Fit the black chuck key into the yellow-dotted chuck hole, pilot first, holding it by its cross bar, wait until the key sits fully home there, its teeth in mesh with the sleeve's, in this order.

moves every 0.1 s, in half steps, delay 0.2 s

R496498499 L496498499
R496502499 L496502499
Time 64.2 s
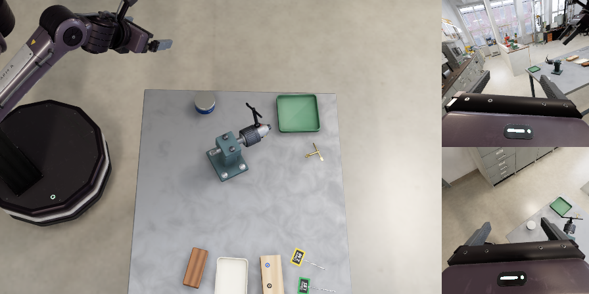C567 R461771442541573554582496442110e376743361 L407765532595507468468530410110e294816542

R496510501e502510500 L496510501e500512500
R496520501e502524500 L498520501e502524500
R498530501e502534500 L498530501e503534503
R498538500e502538500 L498540500e500540500
R496548499e498542500 L496548499e495544495
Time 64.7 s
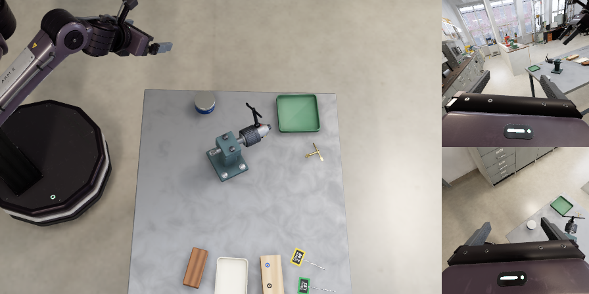C567 R461775442541573554582496442110e376746361 L407768532595507468468530410110e294819542

R496548499e498542500 L496550499e494544492
R496542501e500542500 L496544501e497542497
R496538501e502540500 L496540501e500540500
R498538501e502540500 L496538501e502540500
R498540500e502540500 L498540500e500540500
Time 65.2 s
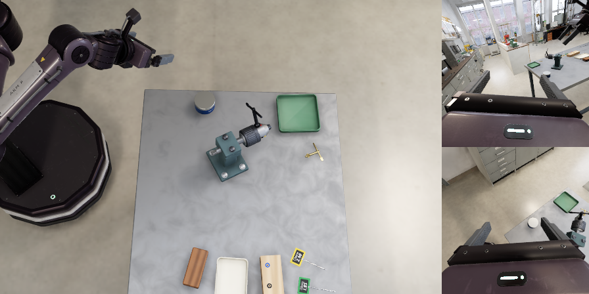C567 R461788442541573554582497443110e376757361 L406781532595507468468530410110e293830541

R498536500e500538500 L498538500e502540500
R496536499e500538500 L496538499e502540500
R496536499e502540500 L496536499e501540502
R496538501e502540500 L496538501e502540500
R498538501e502540500 L496540501e502540500
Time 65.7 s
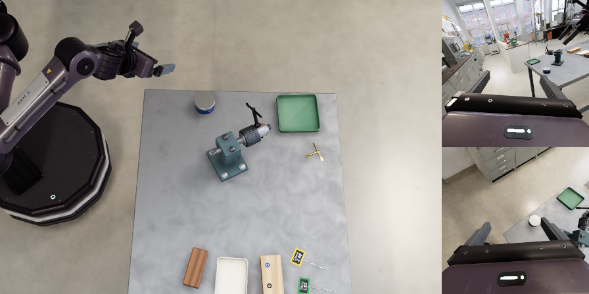C567 R461799442541573554582497442110e376768361 L407793532595507468468530410110e293841541

R498538500e502540500 L498538500e502540500
R496536499e502540500 L498536500e501540502
R496538499e500540500 L496538499e502540500
R496540501e500540500 L496540501e500542500
R498538501e502540500 L498538501e502540500
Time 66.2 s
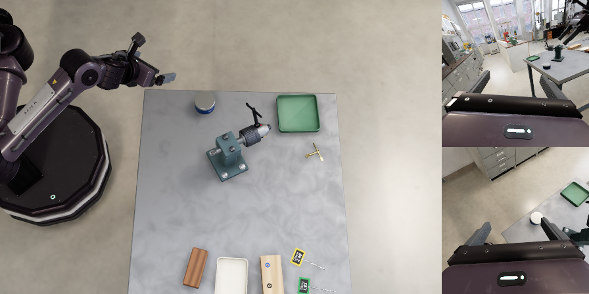C567 R461810442541573554582497443110e376779361 L407804532595507468468530410110e293852541

R498536500e502538500 L498538500e501538502
R498532500e502538500 L496534499e505538505
R496522499e506536501 L496524499e510536509
R496510501e506522501 L498512501e508520508
L498502501
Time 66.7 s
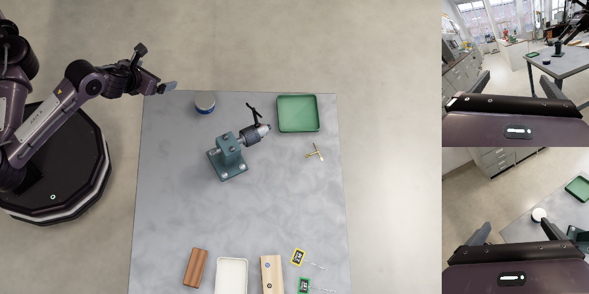C567 R461820442541573554582497442110e376790361 L406814532595507468468530410110e293863541

hold
L496500499
hold
R498500500
R504498493502502500491
R517490481505504505500
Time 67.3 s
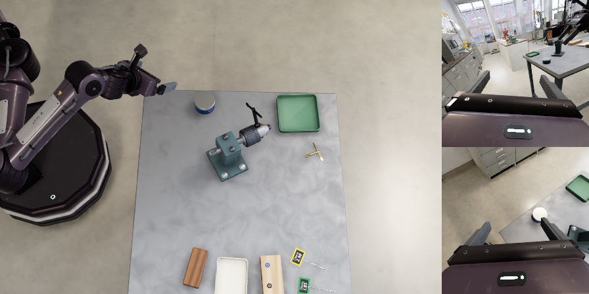C567 R461821442541573554582496443110e376793361 L406815532595507468468530410110e294866542

R533482465510508511482
R551476448515512514500
R564472437517514516472
R567472436518516519500e542486506
R566472438518516519491e546484507
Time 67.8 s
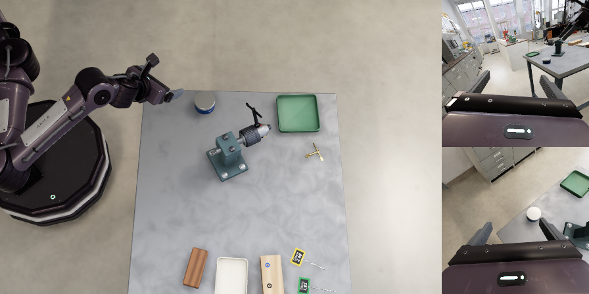C567 R469818435539572557578507438096e379791361 L406815532595507468468530410110e294866542

R566472438519516517500e547478511
R566472438519516517491e550468516
R568474440518516519500e551454520
R569476442518518519490e559450528
R568478446518518519500e560454533
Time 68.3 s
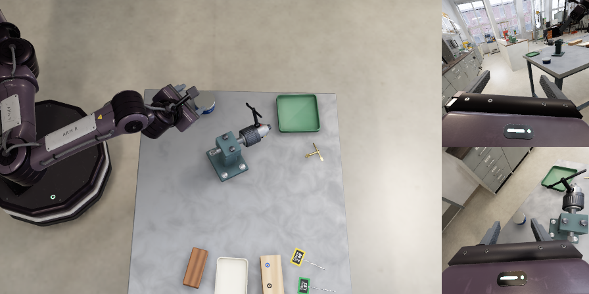C567 R488811417535568565565532431064e391785364 L407815532595507468468530410110e294866542

R565482450520518519491e565456540
R559486459519516517500e566468542
R553490465517516516491e563474546
R552496471518516519500e561480547
R553500478520518519491e559496545
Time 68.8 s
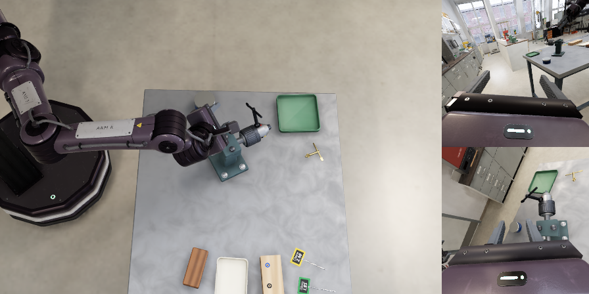C567 R507806403533562571546555431045e408772373 L407815532595507468468530410110e294866542

R548508487520518519500
R542516496520518519500
R534520504518518519500
R526522512517516516500
R515520516514512511500
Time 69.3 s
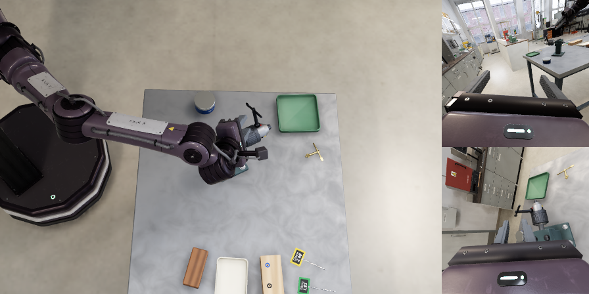C567 R521807398534554577523575437027e422772384 L407815532595507468468530410110e294866542

R508516516510508509500
R502506511
R497500503502502500500
R496498501500502500500
hold
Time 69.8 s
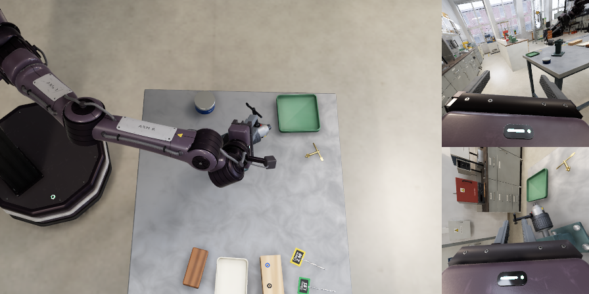C567 R526813401535549579508583445027e425777385 L407815532595507468468530410110e294866542

hold
R498502508
R500508516
R504514528
R508518535
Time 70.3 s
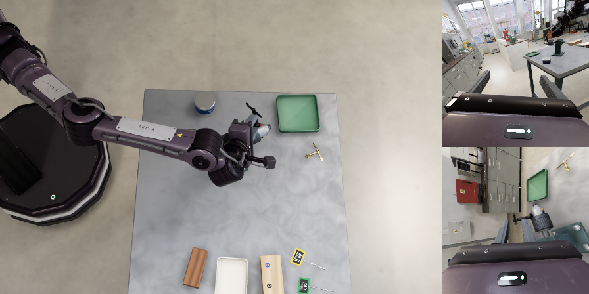C567 R527813402536549579508583445027e425778385 L407815532595507468468530410110e294866542

R510518535
R507516532
R505512524
R502506517
R498502508
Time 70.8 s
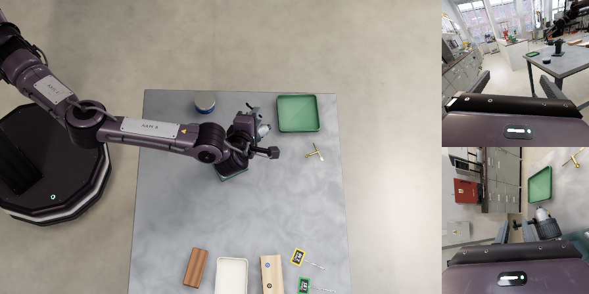C567 R530818410536549579507583445027e426781384 L407815532595507468468530410110e294866542

hold
R496498501
R496498501500500500473
hold
hold
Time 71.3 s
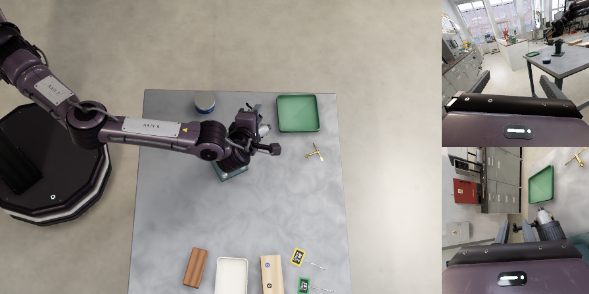C567 R531819412536549579508583445027e426782385 L407815532595507468468530410110e294866542

hold
hold
hold
hold
hold
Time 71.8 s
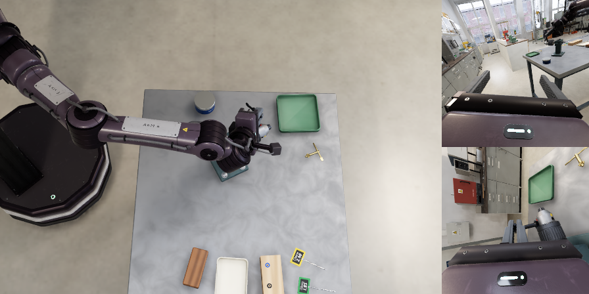C567 R531819413536549579508583445005e426782385 L407815532595507468468530410110e294866542

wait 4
R493496503
R493492504
R492486506
R489480510
R489478510
R490480508
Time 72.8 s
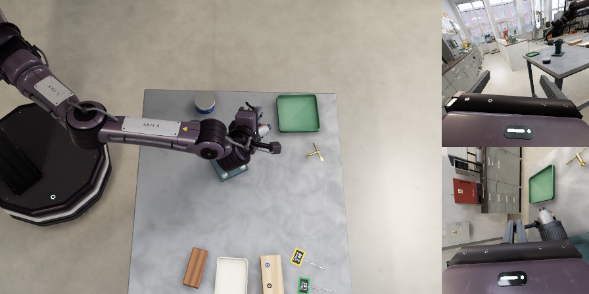C567 R531818413536550579507583445005e426781384 L407815532595507468468530410110e294866542

R490484506
R492488506
R493492504
hold
hold
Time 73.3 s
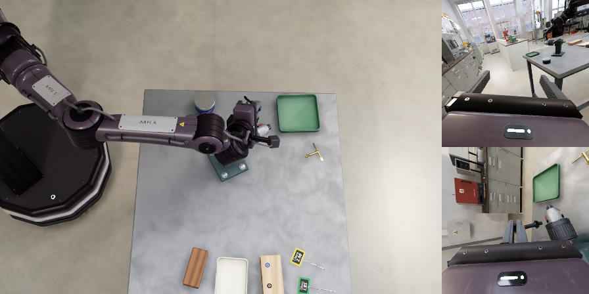C567 R529814415536549579507583445005e425780384 L407815532595507468468530410110e294866542

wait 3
R492496500
R489494502
hold
hold
R496498501
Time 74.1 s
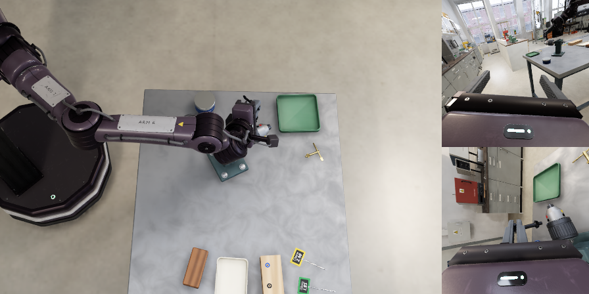C567 R529814416536549579507583445005e425780383 L407815532595507468468530410110e294866542

hold
R499494498503504503500
R501492494506508508500
R507490489509514512500
R511488486512522519500
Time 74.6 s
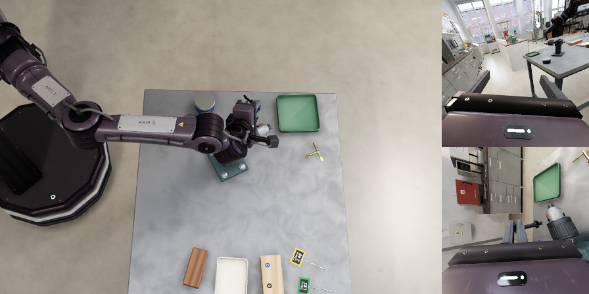C567 R529813415537549579505584446005e425780383 L407815532595507468468530410110e294866542

R514488483513524522500
R515490481513524522500
R515492481515524522500
R513492480515524522500
R513494480514524520500
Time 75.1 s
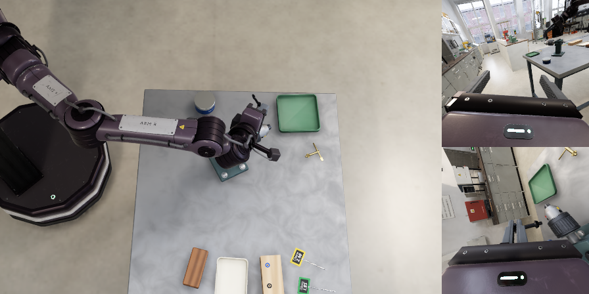C567 R534811411543547577478588458005e426780385 L407815532595507468468530410110e294866542

R513496478514524520500
R511500478515524522500
R509502478515526522500
R509502478513526522500
R509502478515524522500
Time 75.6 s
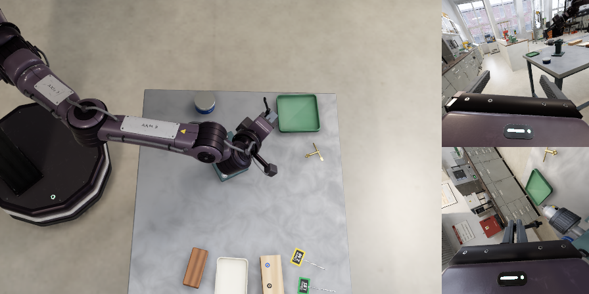C567 R539811405551546573452585479005e427781386 L407815532595507468468530410110e294866542

R507506479515522522500
R505508479513524522500
R505510479513524522500
R503510478515524522500
R503512478515524522500
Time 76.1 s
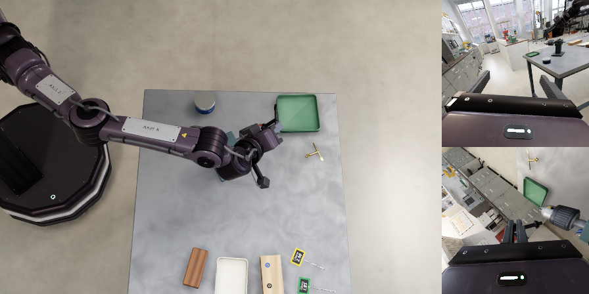C567 R542813398557548567433574504005e428782386 L407815532595507468468530410110e294866542

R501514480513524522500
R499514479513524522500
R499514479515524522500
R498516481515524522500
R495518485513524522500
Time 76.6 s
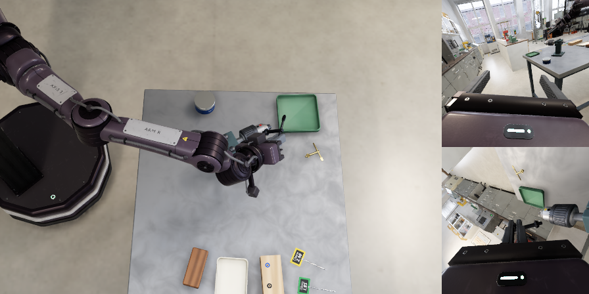C567 R544818392561552560422556530005e429783387 L407815532595507468468530410110e294866542

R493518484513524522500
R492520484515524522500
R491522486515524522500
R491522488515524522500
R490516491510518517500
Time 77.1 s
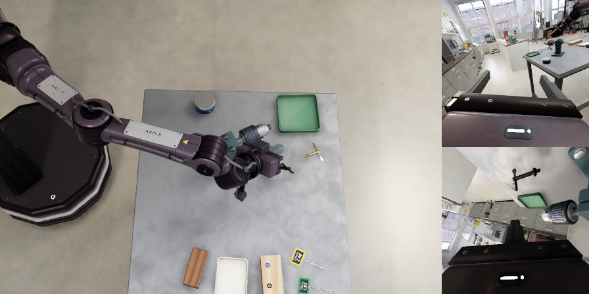C567 R544824387562557554423533555000e429784387 L406815532595507468468530410110e294866542

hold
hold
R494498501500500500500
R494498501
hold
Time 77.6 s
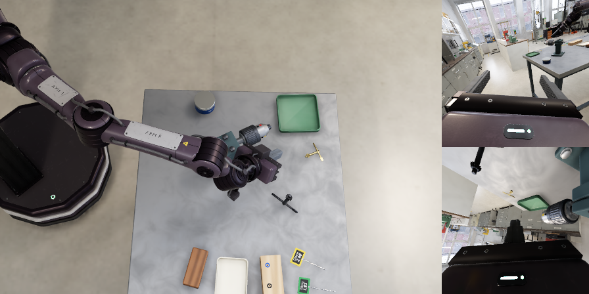C567 R543827386562560551426521564000e429785387 L407815532595507468468530410110e294866542

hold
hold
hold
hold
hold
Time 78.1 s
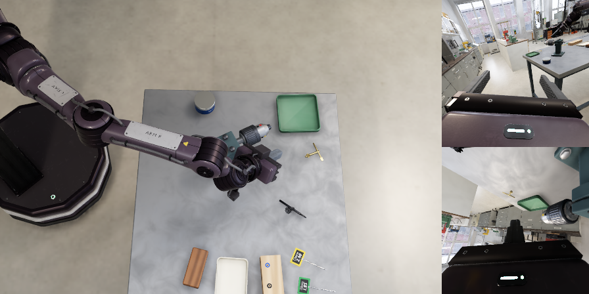C567 R543827386561560551426521564000e429785387 L407815532595507468468530410110e294866542

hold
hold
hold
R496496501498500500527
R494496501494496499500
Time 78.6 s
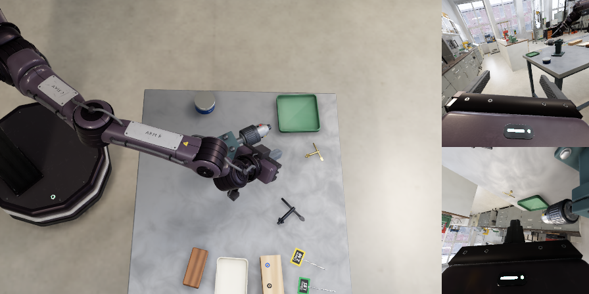C567 R543827386562560551426521564000e429785387 L407815532595507468468530410110e294866542

R494496501488490497500
R494496499478486497500
R493496496472482495500
R493498496470478495500
R493502494470478497500
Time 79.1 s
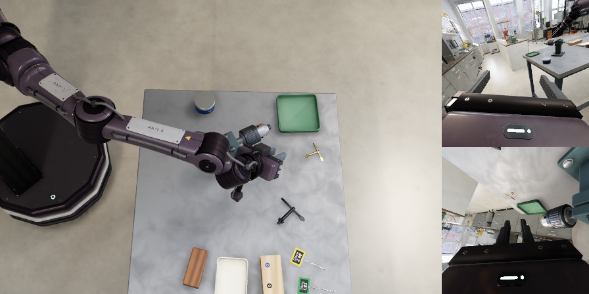C567 R543827385558565548422530554027e430782388 L407815532595507468468530410110e294866542

R494506492472480497500
R494506490472480495500
R495508488470480495500
R495510488470480495500
R496510489470480495500
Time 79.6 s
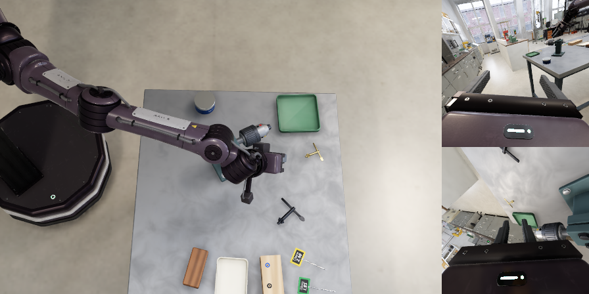C567 R543828383552576540415544527027e432778393 L407815532595507468468530410110e294866542

R497512487470480495500
R495514486470478495500
R495516485470478495500
R498516483470480495500
R498518483470480495500
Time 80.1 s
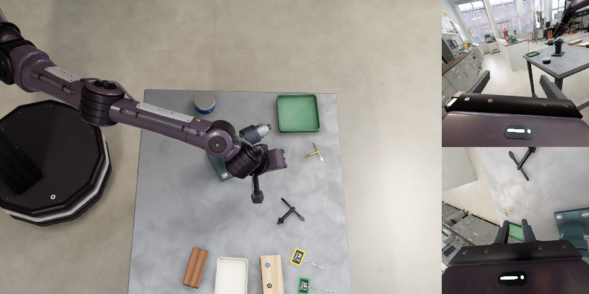C567 R543833379548583527414551495027e434776396 L407815532595507468468530410110e294866542

R497518485470480495500
R498518483470480497500
R498518483470480497500
R500520484472480495500
R500520484472480495500
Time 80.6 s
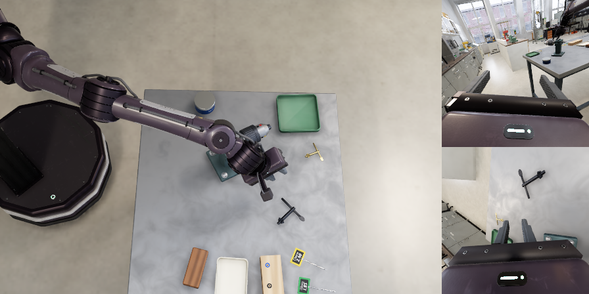C567 R544839374547587512420548464027e435775398 L407815532595507468468530410110e294866542

R500520484470480495500
R500518484470480495500
R502518484470480495500
R502520484470480495500
R501518486470478495500
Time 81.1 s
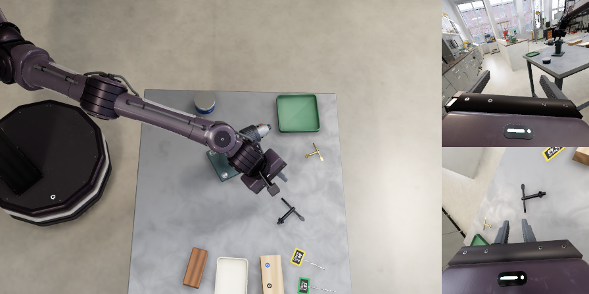C567 R545845370550587498431537438027e435774399 L407815532595507468468530410110e294866542

R503516486470478495500
R503516486472480495500
R501516488474482496500
R502512490476484496500
R501508494480488497500
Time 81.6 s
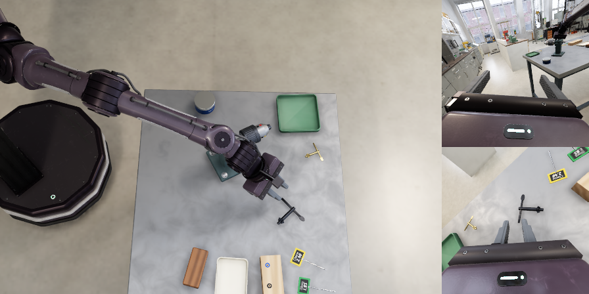C567 R547851365555582484447519417027e436774401 L407815532595507468468530410110e294866542

R499504496486490497500
hold
hold
hold
hold
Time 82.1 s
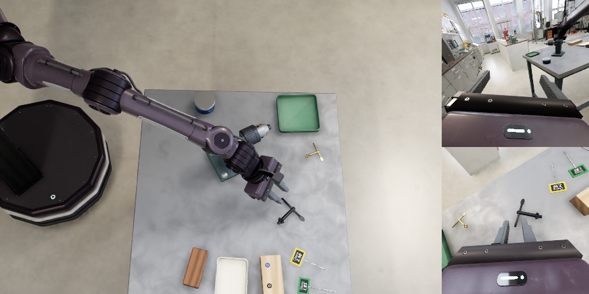C567 R548853364558579479456509411027e437774402 L407815532595507468468530410110e294866542

R498506501
R498516500
R500524498
R504530499
R507530497
R507524496
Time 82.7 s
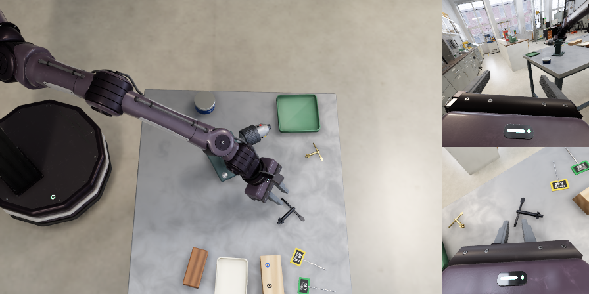C567 R549857364558579479455509411027e438777402 L407815532595507468468530410110e294866542

R505516497
R502510499
R500504500
hold
hold
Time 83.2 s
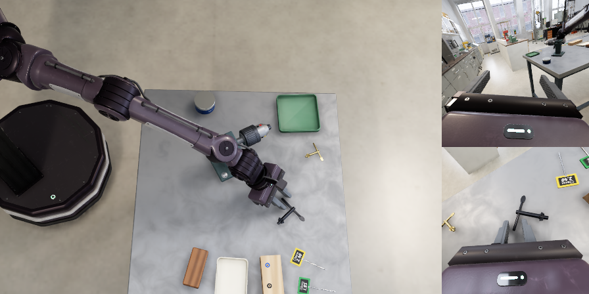C567 R551863363558579479455509411027e441786404 L407815532595507468468530410110e294866542

R496500501500500500473
hold
hold
hold
hold
hold
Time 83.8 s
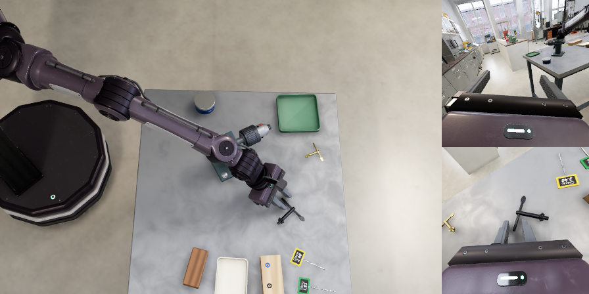C567 R552863363558578479455509411027e441786404 L406815532595507468468530410110e294866542

R498498501
hold
hold
hold
R496498501
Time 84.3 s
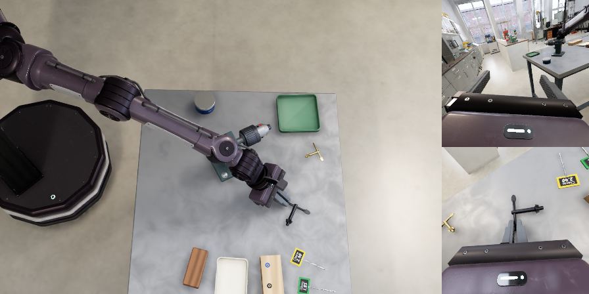C567 R552864363558579479455509411005e441787404 L406815532595507468468530410110e294866542

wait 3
R494490501
R494478501
R496458501505506497500
R495442503512510495500
R493430504518516494500
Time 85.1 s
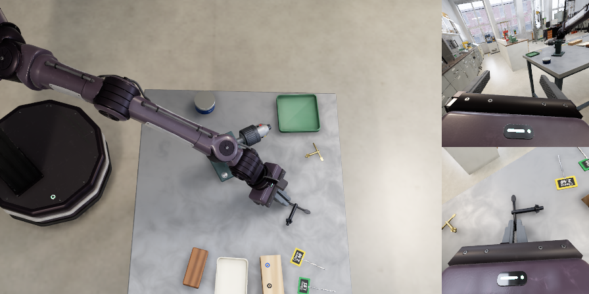C567 R552861363558579479455510411005e440785404 L407815532595507468468530410110e294866542

R491428504522522493500
R491436504523522491500
R491452504518518492500
R493472503509510496500
hold
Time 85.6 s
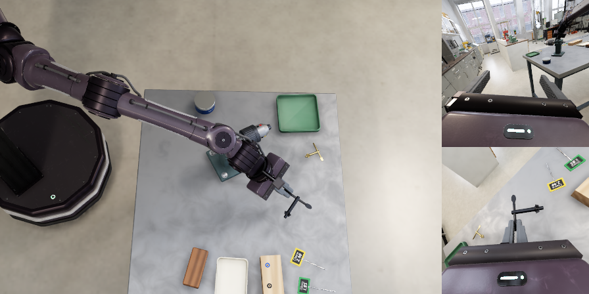C567 R551844364560578483442529424005e436775400 L406815532595507468468530410110e294866542

hold
hold
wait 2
R496494501
hold
R496494501
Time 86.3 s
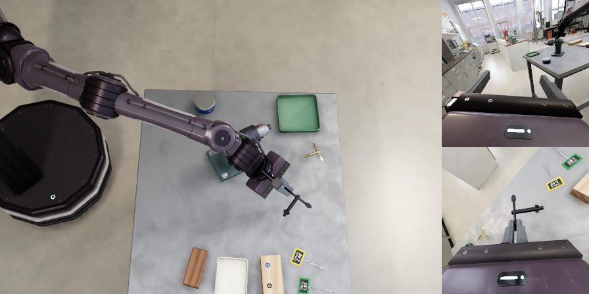C567 R551843364561578484440531426005e435774399 L407815532595507468468530410110e294866542

hold
R496496501
hold
R495494503504502499500
R497490505509508498500
R496484509515514495500
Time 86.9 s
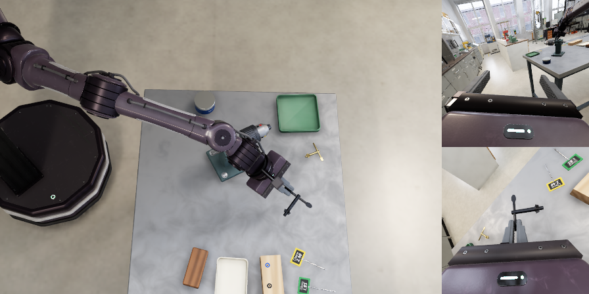C567 R551842364561578484440531426005e435774399 L407815532595507468468530410110e294866542

R496480516522520495500
R494478517528524494500
R494478517528524494500
R494478515528524496500
R494480515528524496500
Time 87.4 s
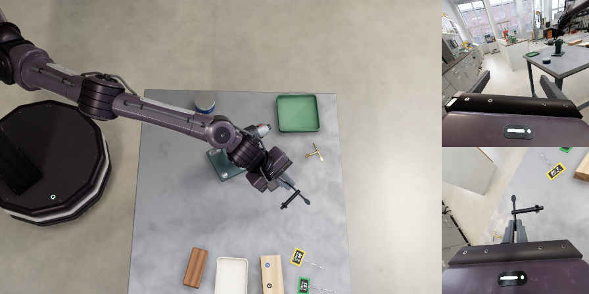C567 R551838367562578489431547445005e434773398 L407815532595507468468530410110e294866542

R492480517528524496500
R492482517528524496500
R490482516528524496500
R490484516528524496500
R490486514528524496500
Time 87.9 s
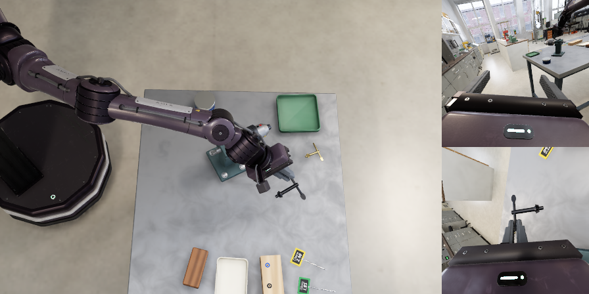C567 R551834372562578495423560477005e432772395 L407815532595507468468530410110e294866542

R490486514530524497500
R488486516529524499500
R487488513527524498500
R487488513527524498500
R487490513529522499500
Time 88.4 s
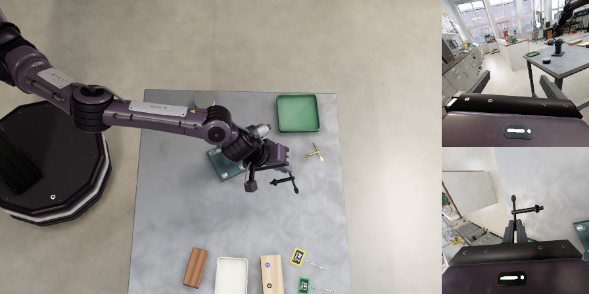C567 R549831376564577502423563513005e429773391 L407815532595507468468530410110e294866542

R487492513529522499500
R487492511529524499500
R487494511529524499500
R485494511529524501500
R486494509529522501500
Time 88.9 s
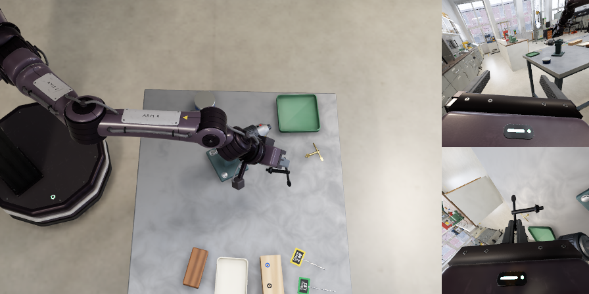C567 R547829379566575508431556546005e426777386 L407815532595507468468530410110e294866542

R486496509529522501500
R485498511529522501500
R485498511529522501500
R486498509531524501500
R486498507531524501500
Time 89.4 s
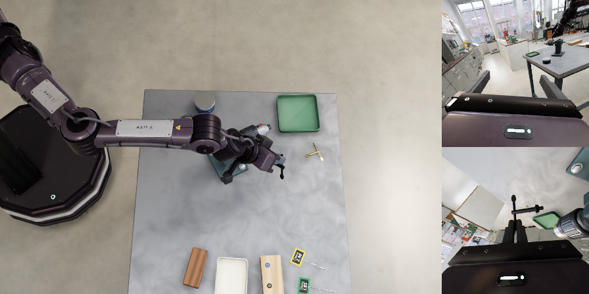C567 R545828382568572514444539573005e423784381 L407815532595507468468530410110e294866542

R488500507529522501500
R488502507531520501500
R488502505529520501500
R490502506526520502500
R491500504522516501500
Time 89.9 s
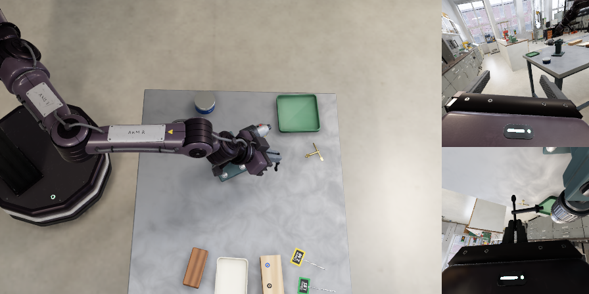C567 R543829384571568519462514591005e418784377 L407815532595507468468530410110e294866542

R493500503516510500500
R495498503510506500500
R496498501
hold
hold
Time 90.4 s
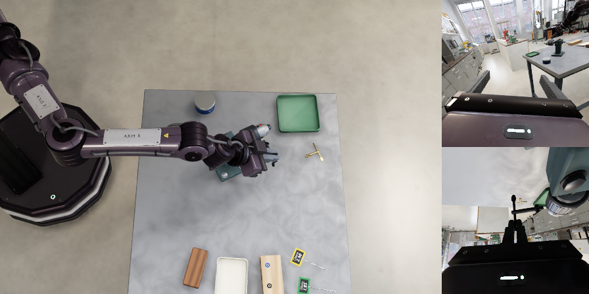C567 R542830385572566522472499596005e415785375 L407815532595507468468530410110e294866542

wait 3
R498498500
hold
hold
R496496499
hold
R496496501
R495496505500502500500
R494496509
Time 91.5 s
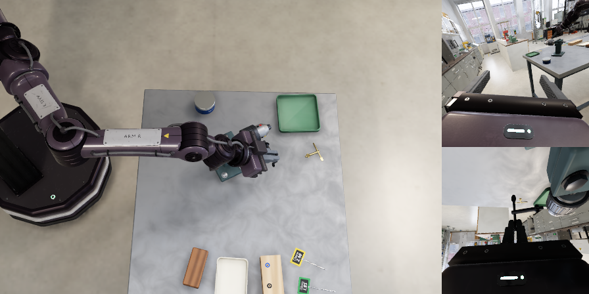C567 R542830385572566522472499596005e415785375 L407815532595507468468530410110e294866542

R494498509
R494498507
hold
hold
R495498503
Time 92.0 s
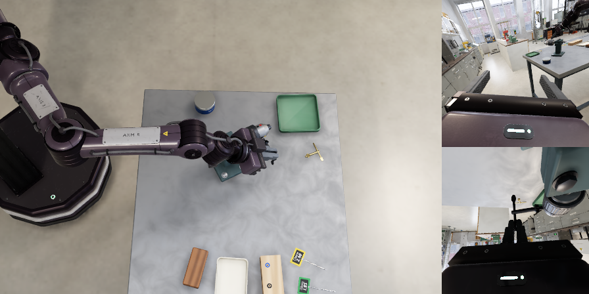C567 R541830387572566521473499596005e415784374 L407815532595507468468530410110e294866542

R493498504
R492496506
R492496506500498500500
R494498509
R494498509
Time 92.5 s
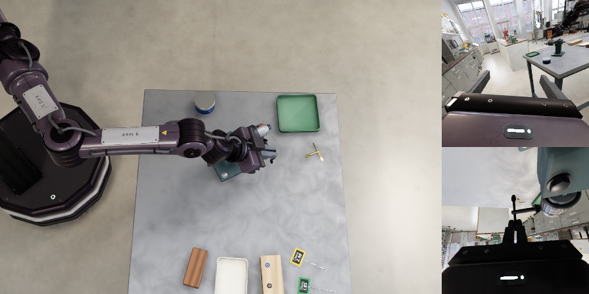C567 R540830388572566521473499596005e414784374 L407815532595507468468530410110e294866542

R492496506
R493496504
R495496505
R495496503
R495498503502500500500
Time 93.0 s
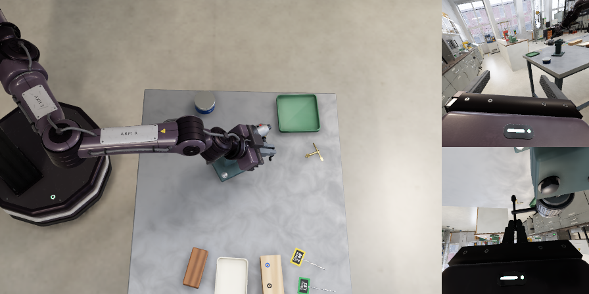C567 R540830389572566521472499596005e414784374 L407815532595507468468530410110e294866542

hold
hold
R495496503500500500522
hold
hold
hold
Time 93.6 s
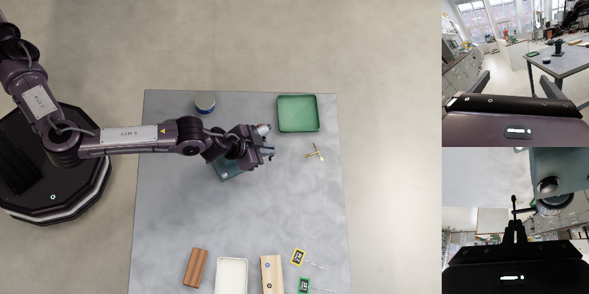C567 R540830389572566521473499596005e413784373 L407815532595507468468530410110e294866542

hold
hold
hold
R484490496
R468478497
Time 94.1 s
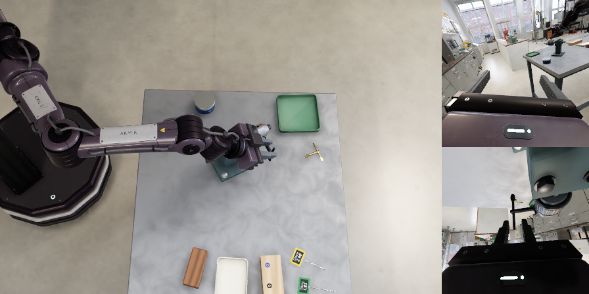C567 R539830390572566521473498596027e413784374 L406815532595507468468530410110e294866542

R448470502
R432474509
R431482514
R440490519500500500528
R453494518
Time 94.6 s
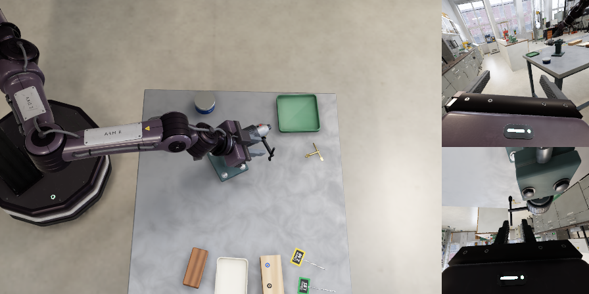C567 R530825390572566521473498596027e404780369 L407815532595507468468530410110e294866542

R467494511
R481496504
hold
hold
R498498501
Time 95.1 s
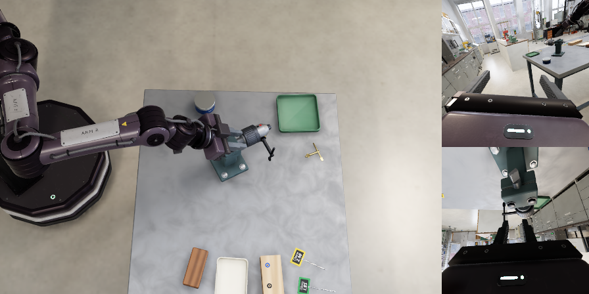C567 R519823394572566521473499596036e394778366 L407815532595507468468530410110e294866542

hold
hold
hold
hold
hold
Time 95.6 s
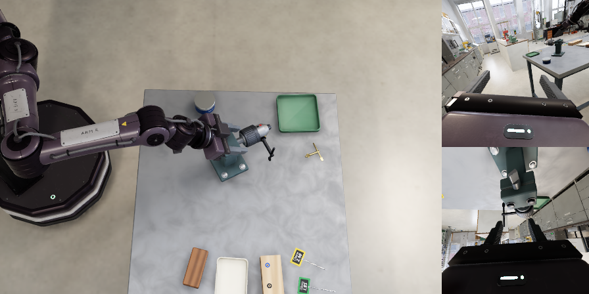C567 R519823394572566521473498596055e394778366 L407815532595507468468530410110e294866542

hold
hold
hold
hold
hold
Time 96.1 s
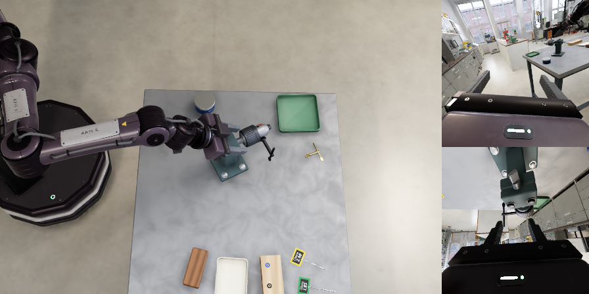C567 R519823394572566521473498596055e394778366 L407815532595507468468530410110e294866542

hold
hold
hold
hold
hold
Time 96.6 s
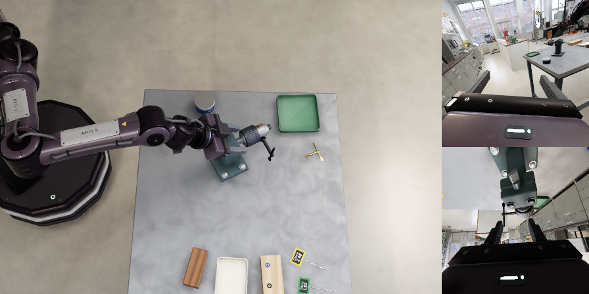C567 R519823394572566521473498596055e394778366 L407815532595507468468530410110e294866542

hold
hold
hold
hold
hold
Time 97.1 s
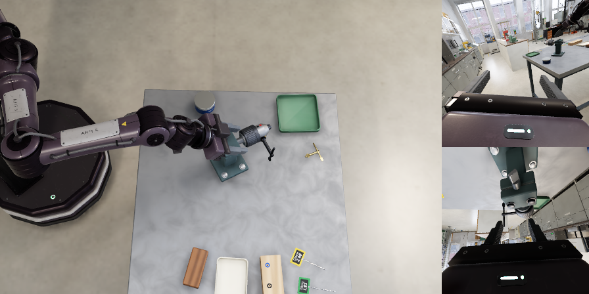C567 R519823394572566521473498596055e394778366 L407815532595507468468530410110e294866542

hold
hold
hold
hold
hold
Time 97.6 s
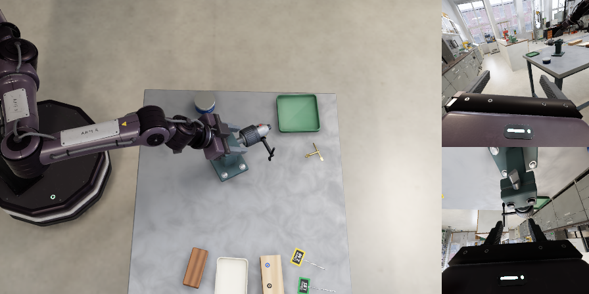C567 R519823394572566521473498596055e394778366 L407815532595507468468530410110e294866542

hold
hold
hold
hold
hold
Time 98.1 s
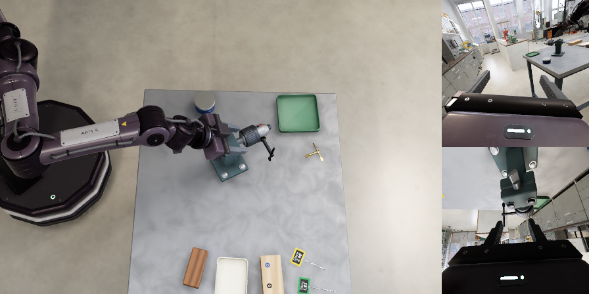C567 R519823394572566521473498596055e394778366 L407815532595507468468530410110e294866542

done
